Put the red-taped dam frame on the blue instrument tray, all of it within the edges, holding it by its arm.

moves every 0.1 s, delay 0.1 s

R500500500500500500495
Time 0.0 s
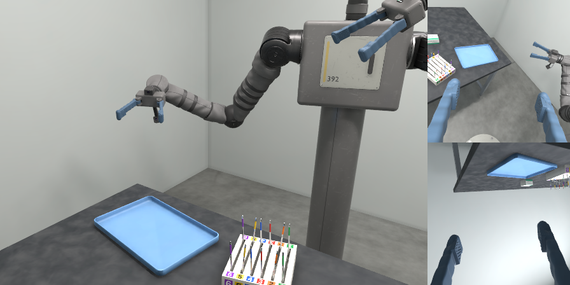C519 R439574520491519402600504491124e520596602 L580516470418558500484477596124e684535436

R504499494501498501500
R509498485503495501484
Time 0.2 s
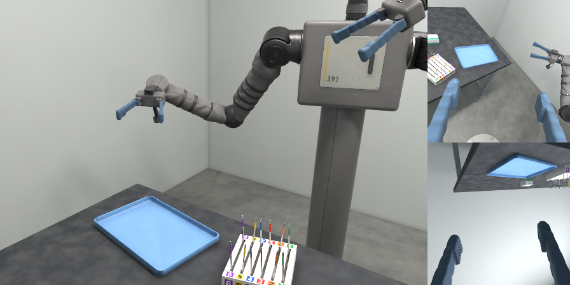C519 R439574520491519402600504491124e520596602 L580516470418558500484477596124e684535436

R518497471505491503500
R526495459507487504479
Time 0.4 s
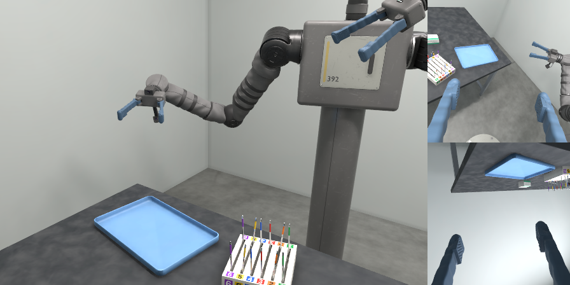C519 R441574517493520402600505494109e519595602 L580516470418558500484477596124e684535436

R533495449509485505500
R536495445509483505490e469488490
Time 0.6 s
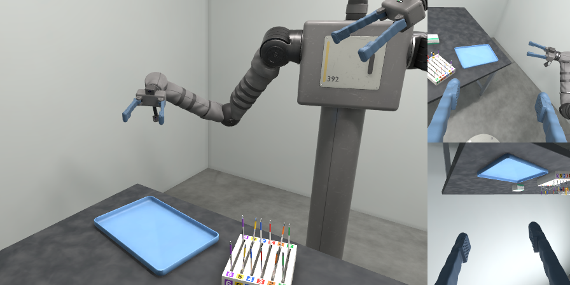C519 R445573510500524403600508502098e516594602 L580516470418558500484477596124e684534436

R537496444510483506500e466486486
R536496444510482506489
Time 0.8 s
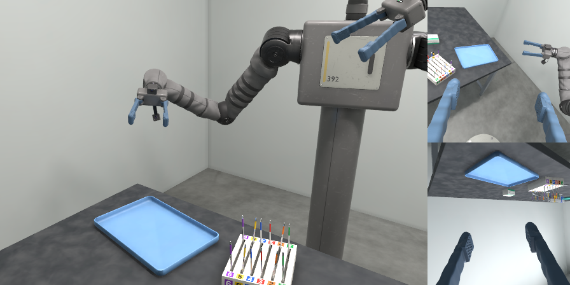C519 R451573500509530405599510512088e511592601 L580516470418558500484477596124e684534436

R536497444510482506500
R536498445509482506490
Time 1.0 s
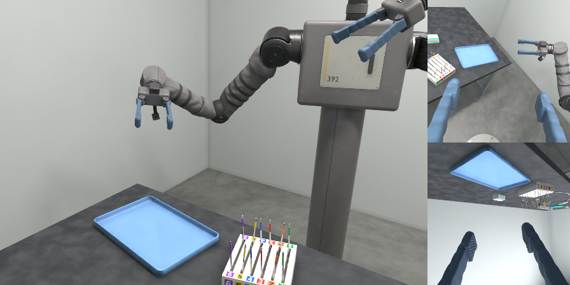C519 R457572491517536408597513523077e505589598 L580516470418558500484477596124e684534436

R537499445509483506500
R537499445509483506489e458474467
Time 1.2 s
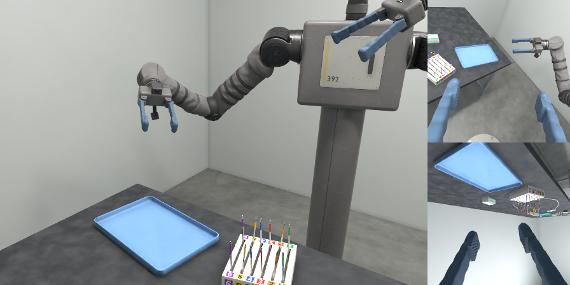C519 R464572482525541412593514533067e498585595 L580516470418558500484477596124e684534436

R537499445510483505500e457471461
R537500445510483505490
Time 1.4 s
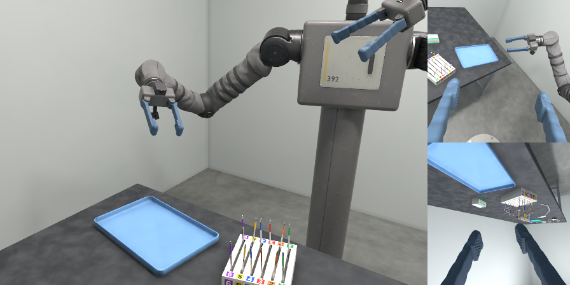C519 R470572472532547418589515543056e491581590 L580516470418558500484477596124e684534436

R537502446510483505500
R537503446509483506489
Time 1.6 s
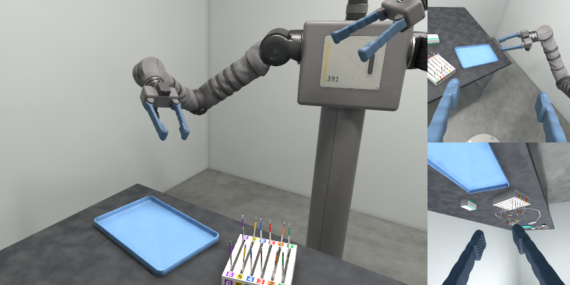C519 R476572463539553424584515553046e484576583 L580516470418558500484478596124e684534436

R537504447509483506500e471468440
R536505447509483506492e480474432
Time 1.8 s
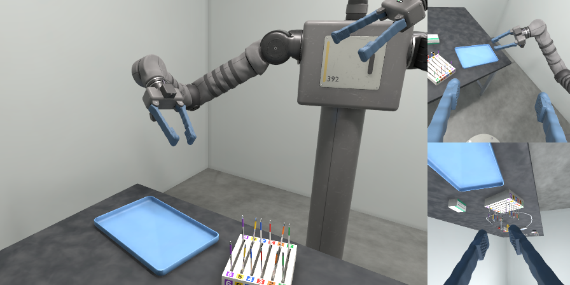C519 R483572454544558432577514562034e477570574 L580516470418558500484478596124e684534436

R537506447509483506500e489481425
R537507447509483506500e497484420
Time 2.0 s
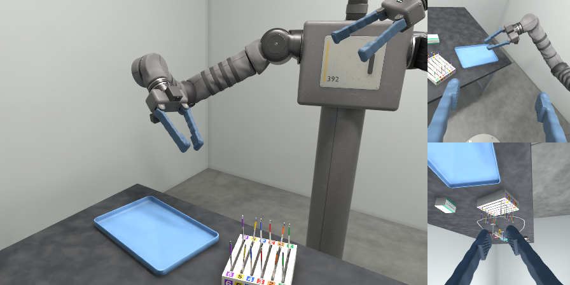C519 R489574446548563440570513570026e473565564 L580516470418558500484478596124e684534436

R539509447509483506500e505486418
R540511448509483506500e512486418
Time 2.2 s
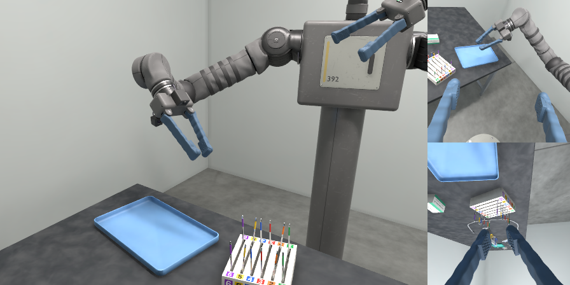C519 R495575437552568448562511577026e472562551 L580516470418558500484478596124e684534436

R541514450509483506500e518485420
R541517452509483506500
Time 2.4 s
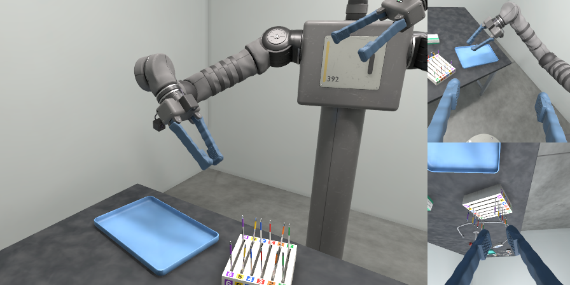C519 R501577428555572458554508584026e473560537 L580516470418558500484478596124e684534436

R539521458508484506500
R534523467508486505500
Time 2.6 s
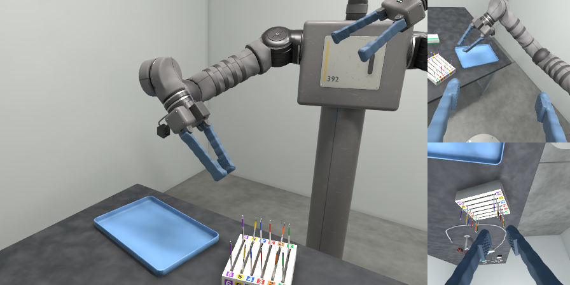C519 R508580421556576467545505589026e477557524 L580516470418558500484478596124e684534436

R527522477506489504500
R520519486504492503500
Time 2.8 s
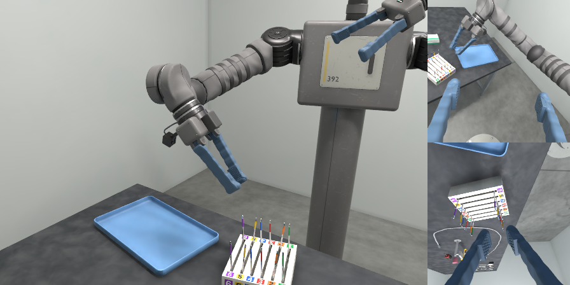C519 R514584415556579476537502593026e481555513 L580516470418558500484477596124e684534436

R512513492502495503500
R506507497
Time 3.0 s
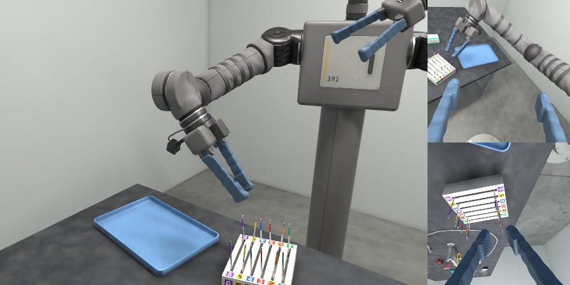C519 R517587413556580480533500595026e485553508 L580516470418558500484477596124e684534436

hold
R500501500500500500500
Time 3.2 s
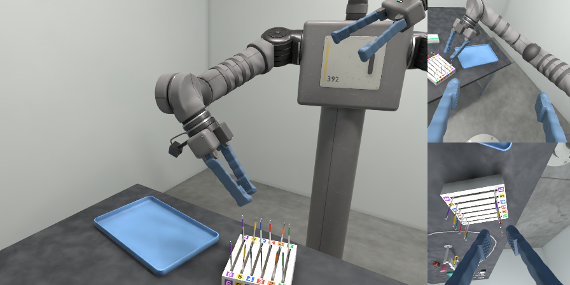C519 R518588412555581482531500595026e486553506 L580516470418558500484477596124e684534436

hold
hold
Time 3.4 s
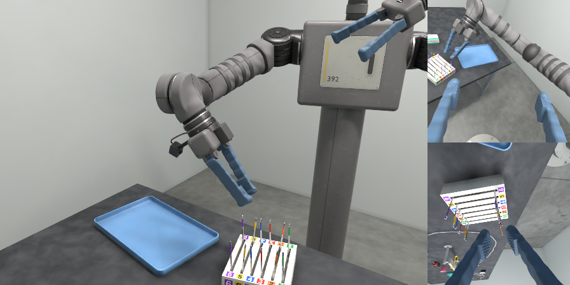C519 R518588412555581481531500595026e486553506 L580516470418558500484477596124e684535436

R506508499
R512516497
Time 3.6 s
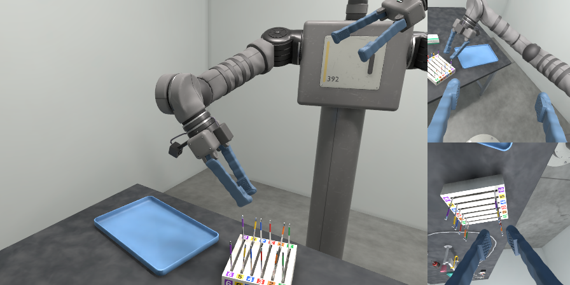C519 R518588412556581482531500595026e486553506 L580516470418558500484477596124e684535436

R520528495
R524534493
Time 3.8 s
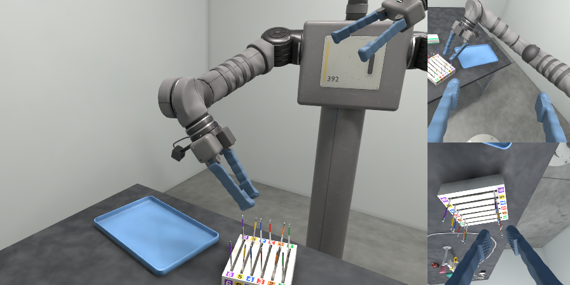C519 R520591412556581482531500595026e487554506 L580516470418558500484477596124e684535436

R525535492e517521494
R522532493e516519494
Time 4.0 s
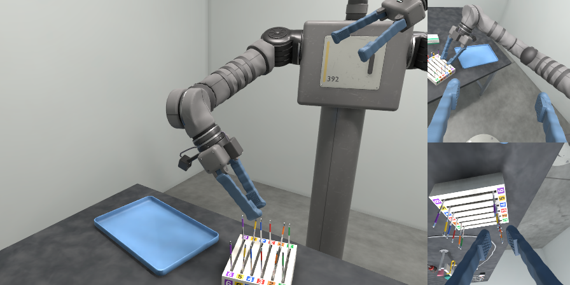C519 R524597411556581482531500595026e489557505 L580516470418558500484477596124e684535436

R518524494e513515495
R512518496500500500500e509510497
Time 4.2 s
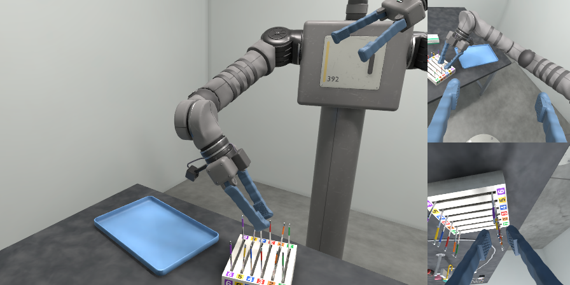C519 R528602410556581482531500595026e491560504 L580516470418558500484477596124e684534436

R508511497
R504507499
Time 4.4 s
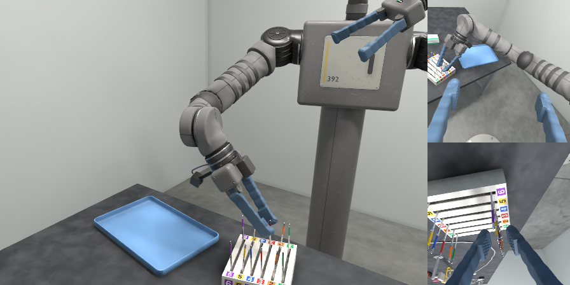C519 R530605409556581482531500595026e493562504 L580516470418558500484477596124e684534436

hold
hold
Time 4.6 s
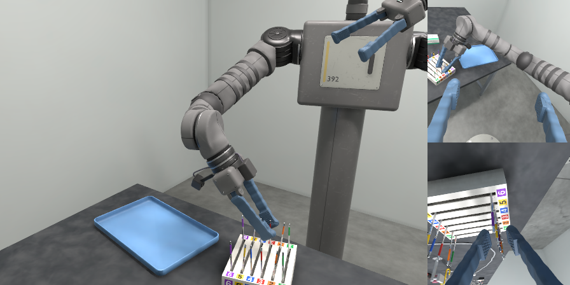C519 R531606409556581482531500595026e494563503 L580516470418558500484477596124e684534436

hold
R500500500500500500474
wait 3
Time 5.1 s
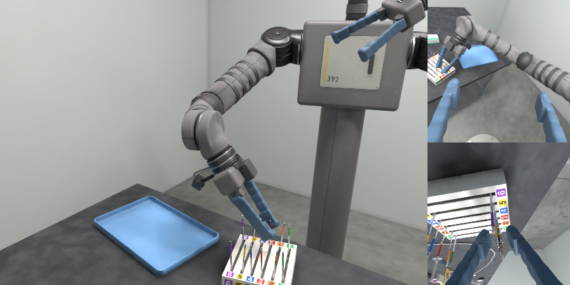C519 R531606409556581482531500595026e494563503 L580516470418558500484477596124e684535436

hold
hold
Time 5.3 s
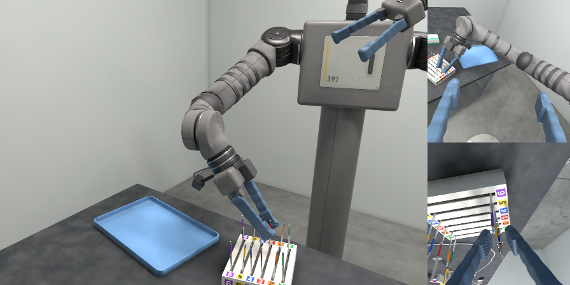C519 R531606409556581482531500595013e494563503 L580516470418558500484477596124e684535436

hold
hold
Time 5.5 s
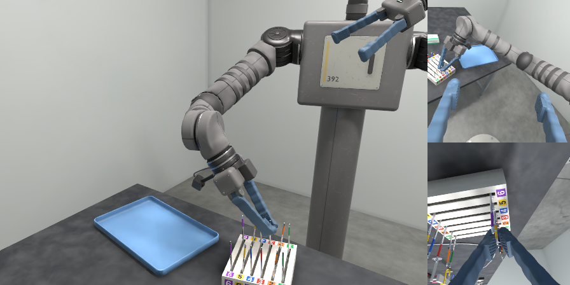C519 R531606409556581482531500595001e494563503 L580516470418558500484477596124e684535436

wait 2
R500494500
R499485500
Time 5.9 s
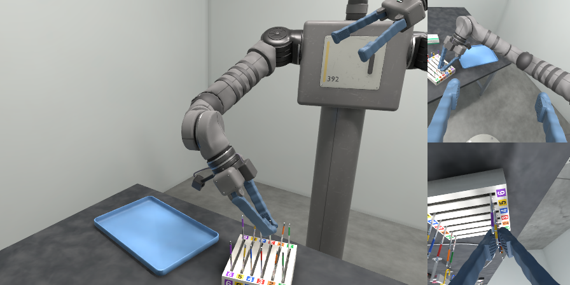C519 R531606409556581482531500595001e494563503 L580516470418558500484477596124e684535436

R498471500
R498459501
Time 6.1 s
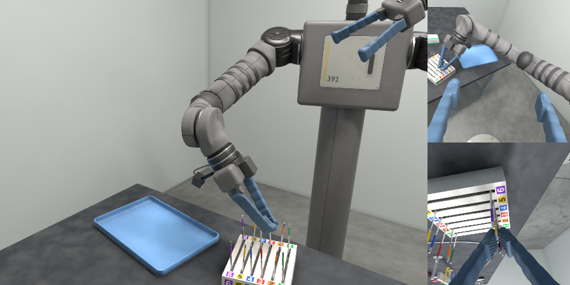C519 R531604409556581482531500595001e494563503 L580516470418558500484477596124e684535436

R497447501
R496439502499499501500e490473495
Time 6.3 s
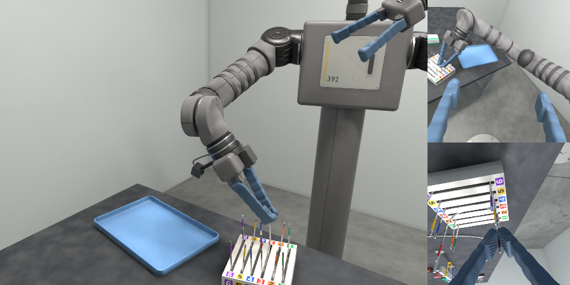C519 R530597409556581482531500595001e492560503 L580516470418558500484477596124e684535436

R491438504495498504500
R485444508491497507500
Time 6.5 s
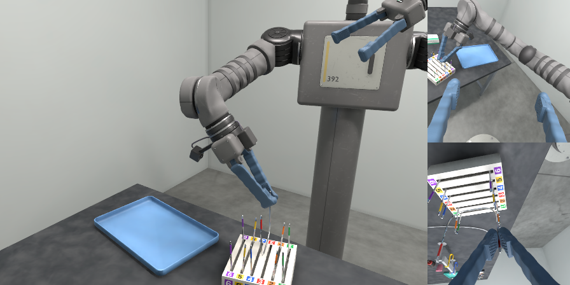C519 R530587409555581481531501595001e490555502 L580516470418558500484477596124e684535436

R476460513487497511500
R470476517485496514500
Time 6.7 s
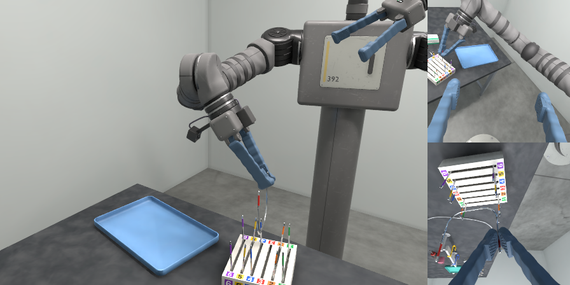C519 R527577410552583477529508595001e488551503 L580516470418558500484477596124e684535436

R465491520485495516500
R464499521486494517500
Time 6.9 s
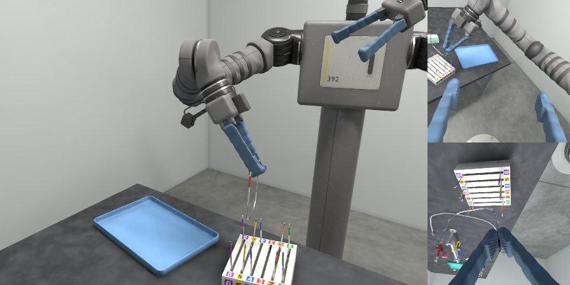C519 R522574413545584471526519595001e483549508 L580516470418557500484477596124e684535436

R463506521487493518500e479502538
R464510521488492519500e481503538
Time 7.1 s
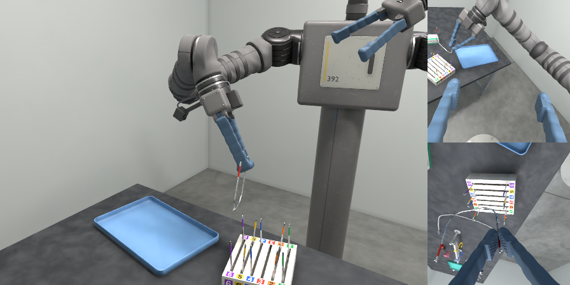C519 R516574417538586465521529593001e479549514 L580516470418557500484477596124e684535436

R465513521489492520500
R465514521491492520500
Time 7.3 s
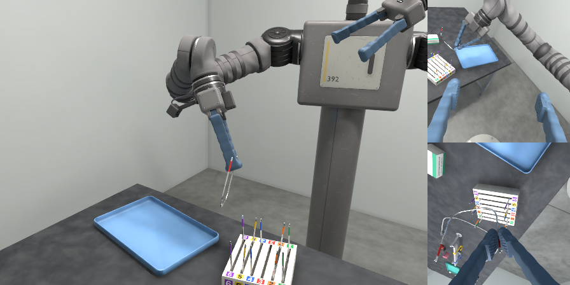C519 R510575420530587460513538592001e476550520 L580516470418557500484477596124e684535436

R465516521492493521500
R465518521493493521500
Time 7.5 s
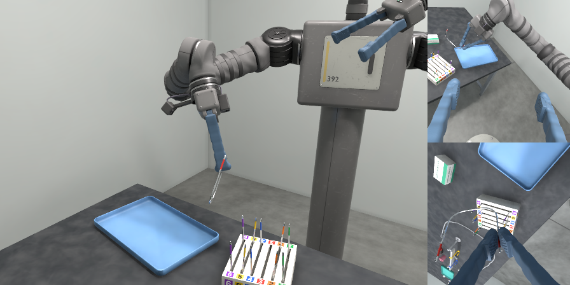C519 R504578424521588457504544590001e473550527 L580516470418557500484477596124e684535436

R466519520494493522500
R467519520495492522500
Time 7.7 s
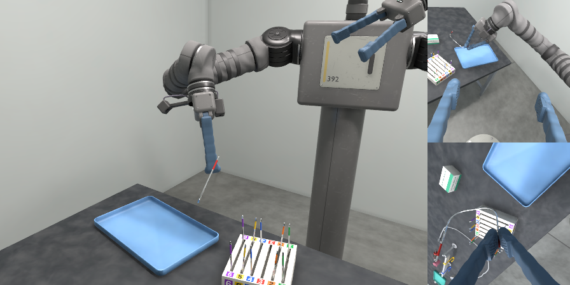C519 R498581427512588453495547588001e470549533 L580516470418557500484477596124e684535436

R467521520497492523500
R467521520498493523500
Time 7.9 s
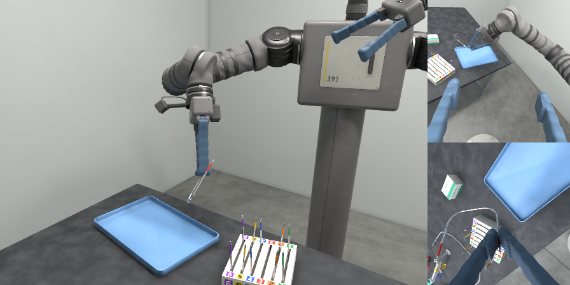C519 R493584430503587451485549586001e469548539 L580516470418557500484477596124e684535436

R468522520500493523500
R468522519501494523500
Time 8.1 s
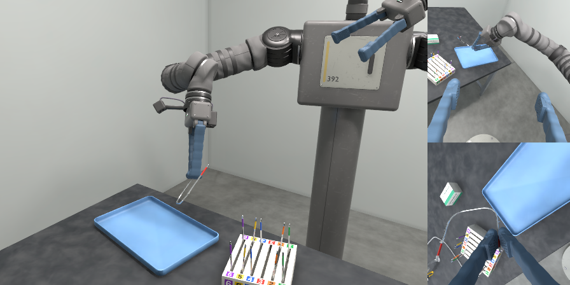C519 R487588434494587450475547585001e467547543 L580516470418557500484477596124e684535436

R469524520503494523500
R470524519504495523500
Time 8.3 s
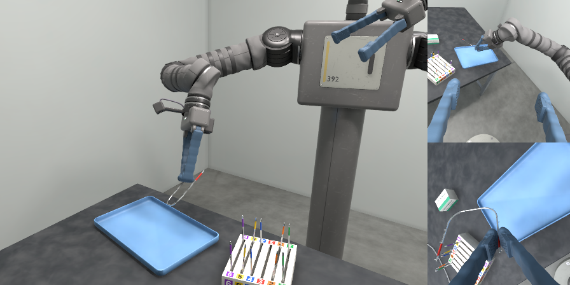C519 R482591437484585450466542584001e466546547 L580516470418558500484477596124e684535436

R474521516504496520500
R478518514504497516500
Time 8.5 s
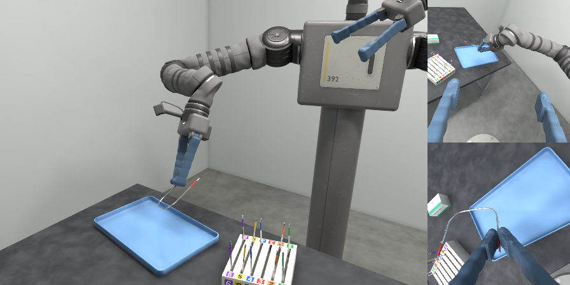C519 R477595440475584452458535583001e466545550 L580516470418558500484477596124e684535436

R482516511504497514500e498491502
R485515509505498512500e495477497
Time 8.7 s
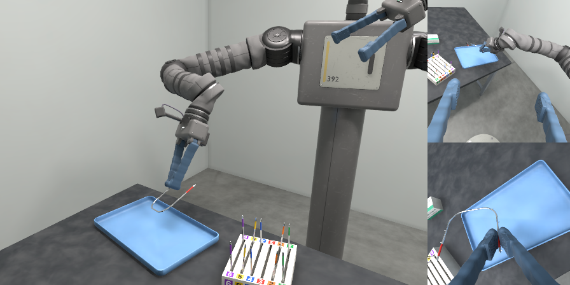C519 R473598442468582453453530583001e466545551 L580516470418558500484477596124e684535436

R486514508505498511500e494465492
R487513508505499510500e494459488
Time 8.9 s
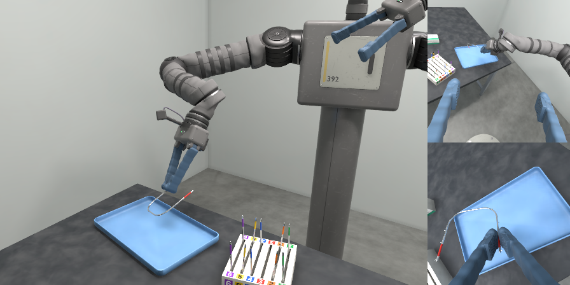C519 R471601443463581455450524583001e465542551 L580516470418558500484477596124e684534436

R488513509505499509500e496457485
R488514510505499509500e498456481
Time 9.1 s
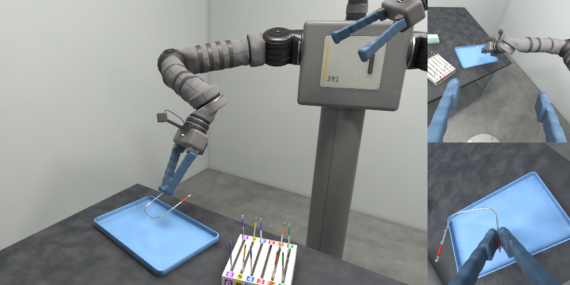C519 R469603445458580456448519583001e464536549 L580516470418558500484477596124e684534436

R487515510506499510500e502453475
R485517511507499511500e505452468
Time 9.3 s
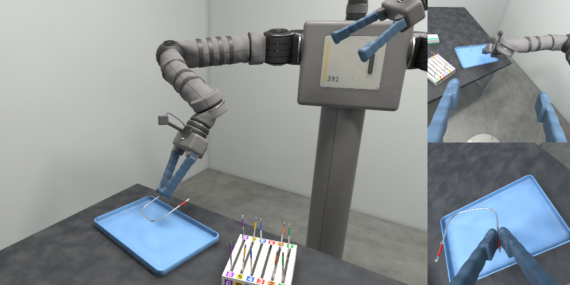C519 R467605446455578458447514583001e463529546 L580516470418558500484477596124e684534436

R484515511507500510500e508457466
R486513510506500509500e509465469
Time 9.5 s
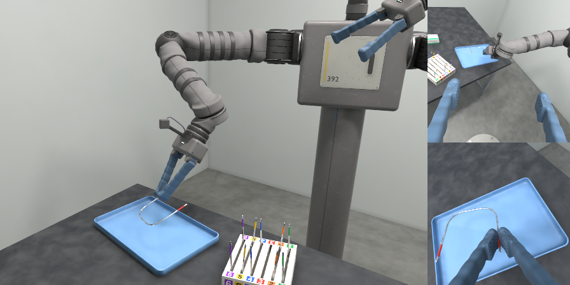C519 R465608447450577460445508583001e464521541 L580516470418558500484477596124e684534436

R490508507505500506500e508477477
R494505504e505488486
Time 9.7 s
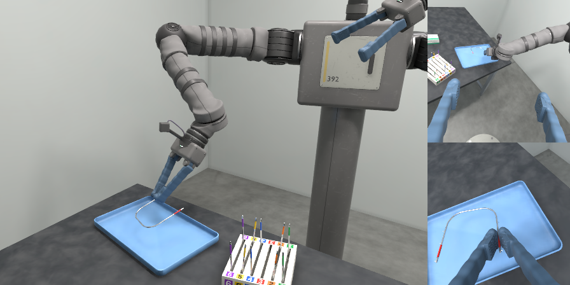C519 R462610449446575462445503583001e465515536 L580516470418558500484477596124e684534436

hold
hold
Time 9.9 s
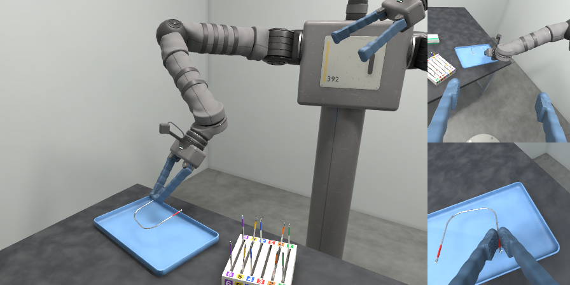C519 R461611449445575463445500583001e467512533 L580516470418558500484477596124e684534436

hold
R501501500
R500505499
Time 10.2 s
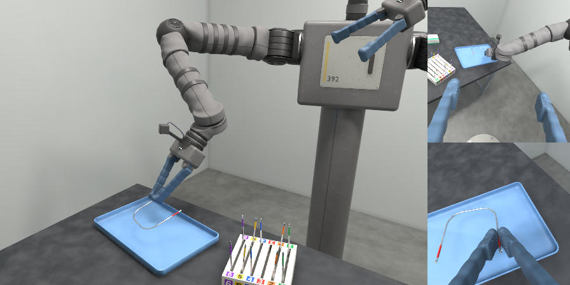C519 R461611450445575464445500583001e467512533 L580516470418558500484477596124e684534436

R499511499e503500491
R498518498e505498484
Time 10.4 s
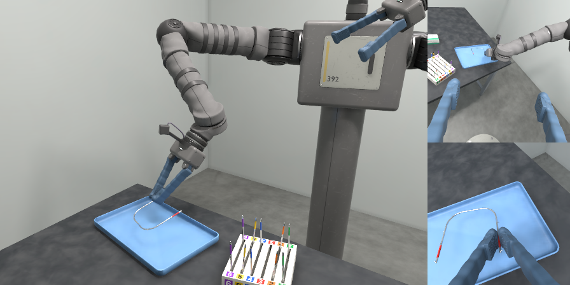C519 R461612450445575464445500583001e467512533 L580516470418558500484477596124e684535436

R498522498e507498481
R498521499e506501483
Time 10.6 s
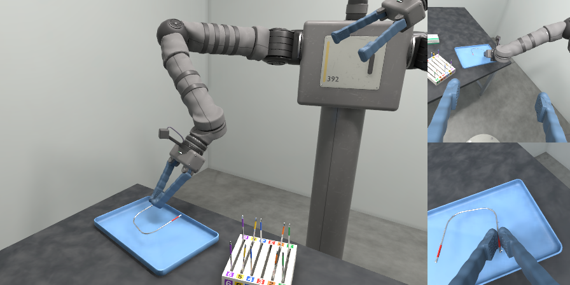C519 R461615449445575464445500583001e467512530 L580516470418558500484477596124e684534436

R499518499
R499513499
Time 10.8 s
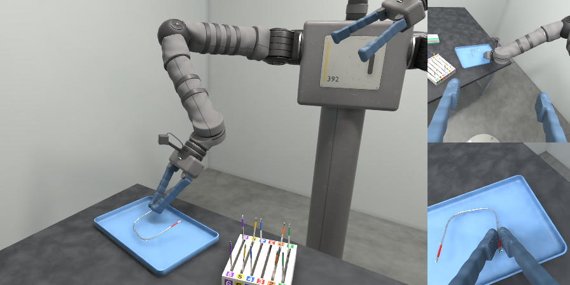C519 R461618449445575464445500583001e469512527 L580516470418558500484477596124e684534436

R500508500
R500504500
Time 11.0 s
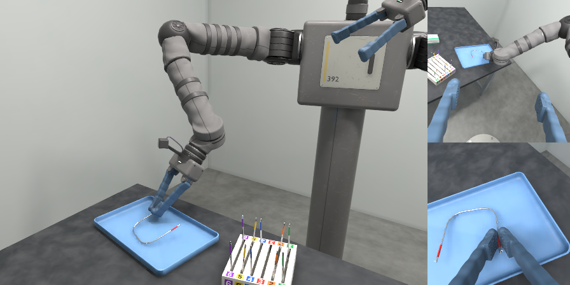C519 R460621449445575464445500583001e469513525 L580516470418558500484477596124e684534436

hold
hold
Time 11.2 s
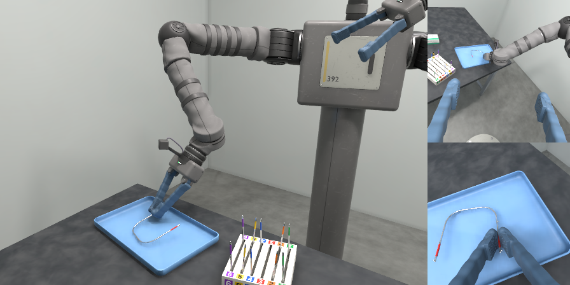C519 R461621449445575464445500583001e469513525 L580516470418558500484477596124e684534436

hold
R500500500501501499500
R500501500501501499511
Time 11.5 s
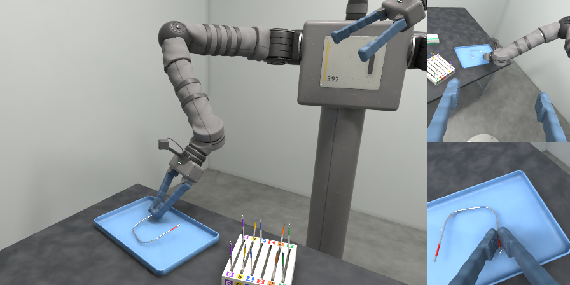C519 R461621449445575464445500583001e469513525 L580516470418558500484477596124e684535436

hold
R500501500500500500500
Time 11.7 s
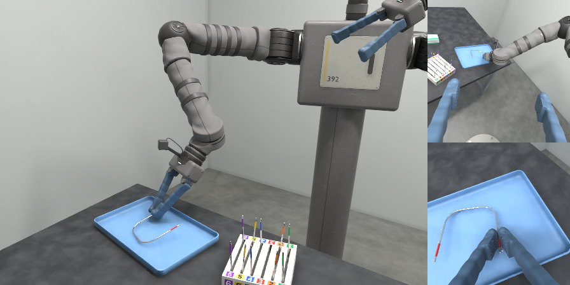C519 R461621449445576464445500584001e469513525 L580516470418558500484477596124e684535436

hold
R500500500
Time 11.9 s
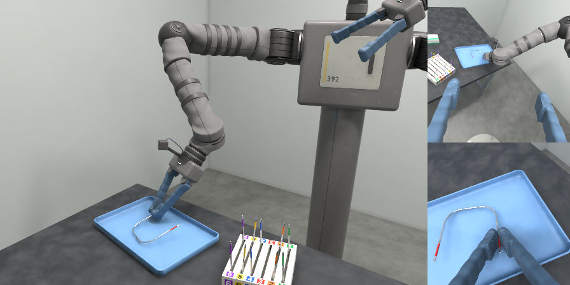C519 R461621449445576464445500584007e469513525 L580516470418558500484477596124e684535436

hold
R500499500500500500505
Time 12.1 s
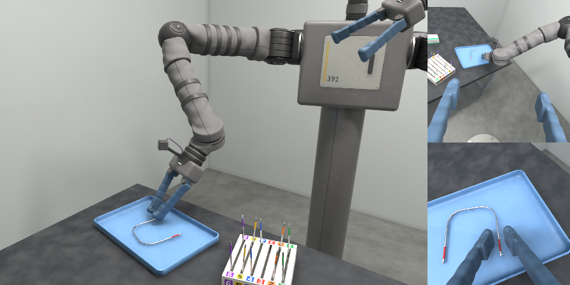C519 R461621449445576464445500584017e469513525 L580516470418558500484477596124e684535436

R501494501
R502487502500500500516
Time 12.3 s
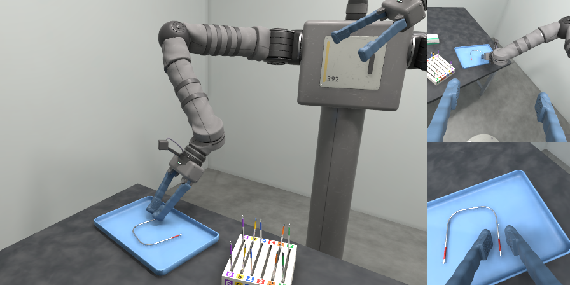C519 R461621449445576464445500584022e469513525 L580516470418558500484477596124e684535436

R508472506
R515460511499500501519e494483522
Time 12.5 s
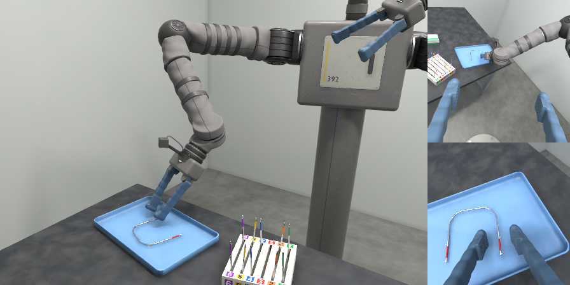C519 R461619449445576464445500584038e469512526 L580516470418558500484477596124e684535436

R522450515e493482528
R526449517500500501512e493486530
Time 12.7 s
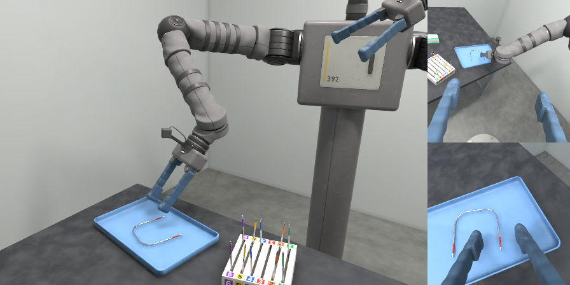C519 R464612451445575464445500584056e468509529 L580516470418558500484477596124e684535436

R524456515500500500500e495489524
R519468512e496494518
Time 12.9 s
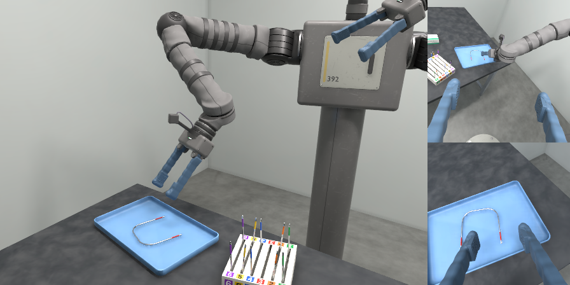C519 R468603454445575463445500583066e467507534 L580516470418558500484477596124e684535436

R511481508e498497510
Re499499504
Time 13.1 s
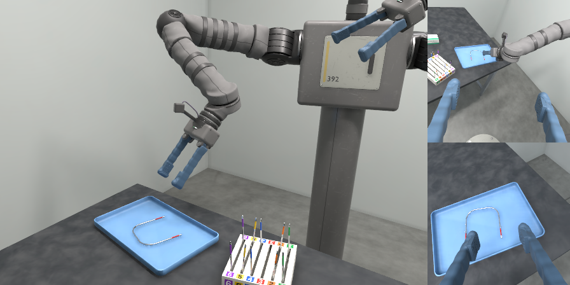C519 R471598456445575463445501583066e466505538 L580516470418557500484477596124e684535436

hold
hold
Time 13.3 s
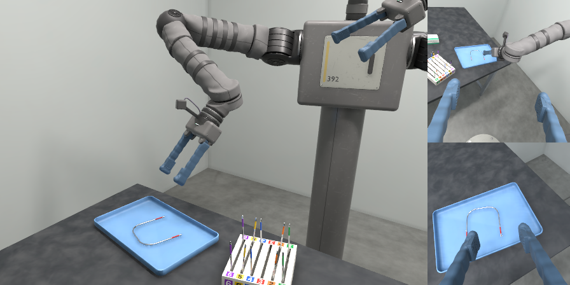C519 R472597457445575463445500583066e466505539 L580516470418558500484477596124e684535436

hold
hold
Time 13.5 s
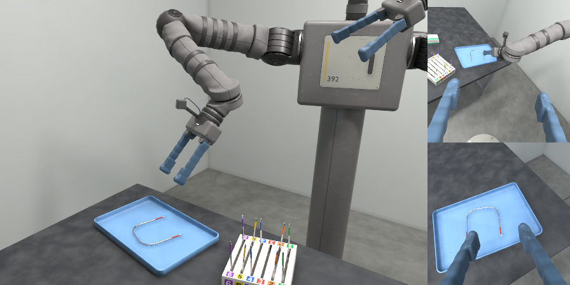C519 R472597457445575463445500583066e466505539 L580516470418558500484477596124e684535436

hold
hold
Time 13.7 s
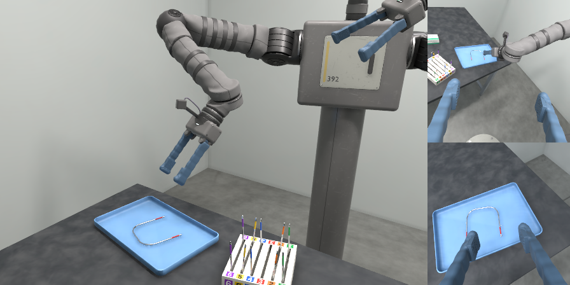C519 R472597457445575463445500583066e466505539 L580516470418558500484477596124e684535436

hold
hold
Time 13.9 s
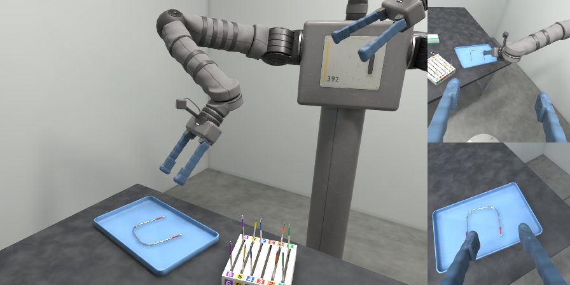C519 R472597457445575463445500584066e466505539 L580516470418558500484477596124e684535436

hold
hold
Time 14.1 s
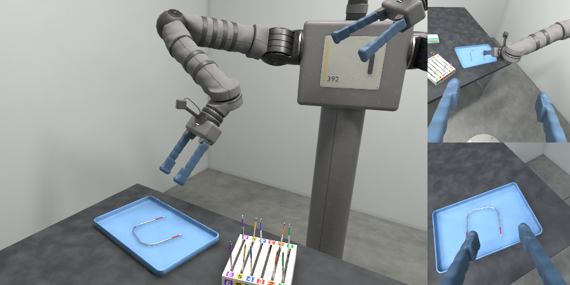C519 R472597457445575463445500584066e466505539 L580516470418558500484477596124e684535436

done
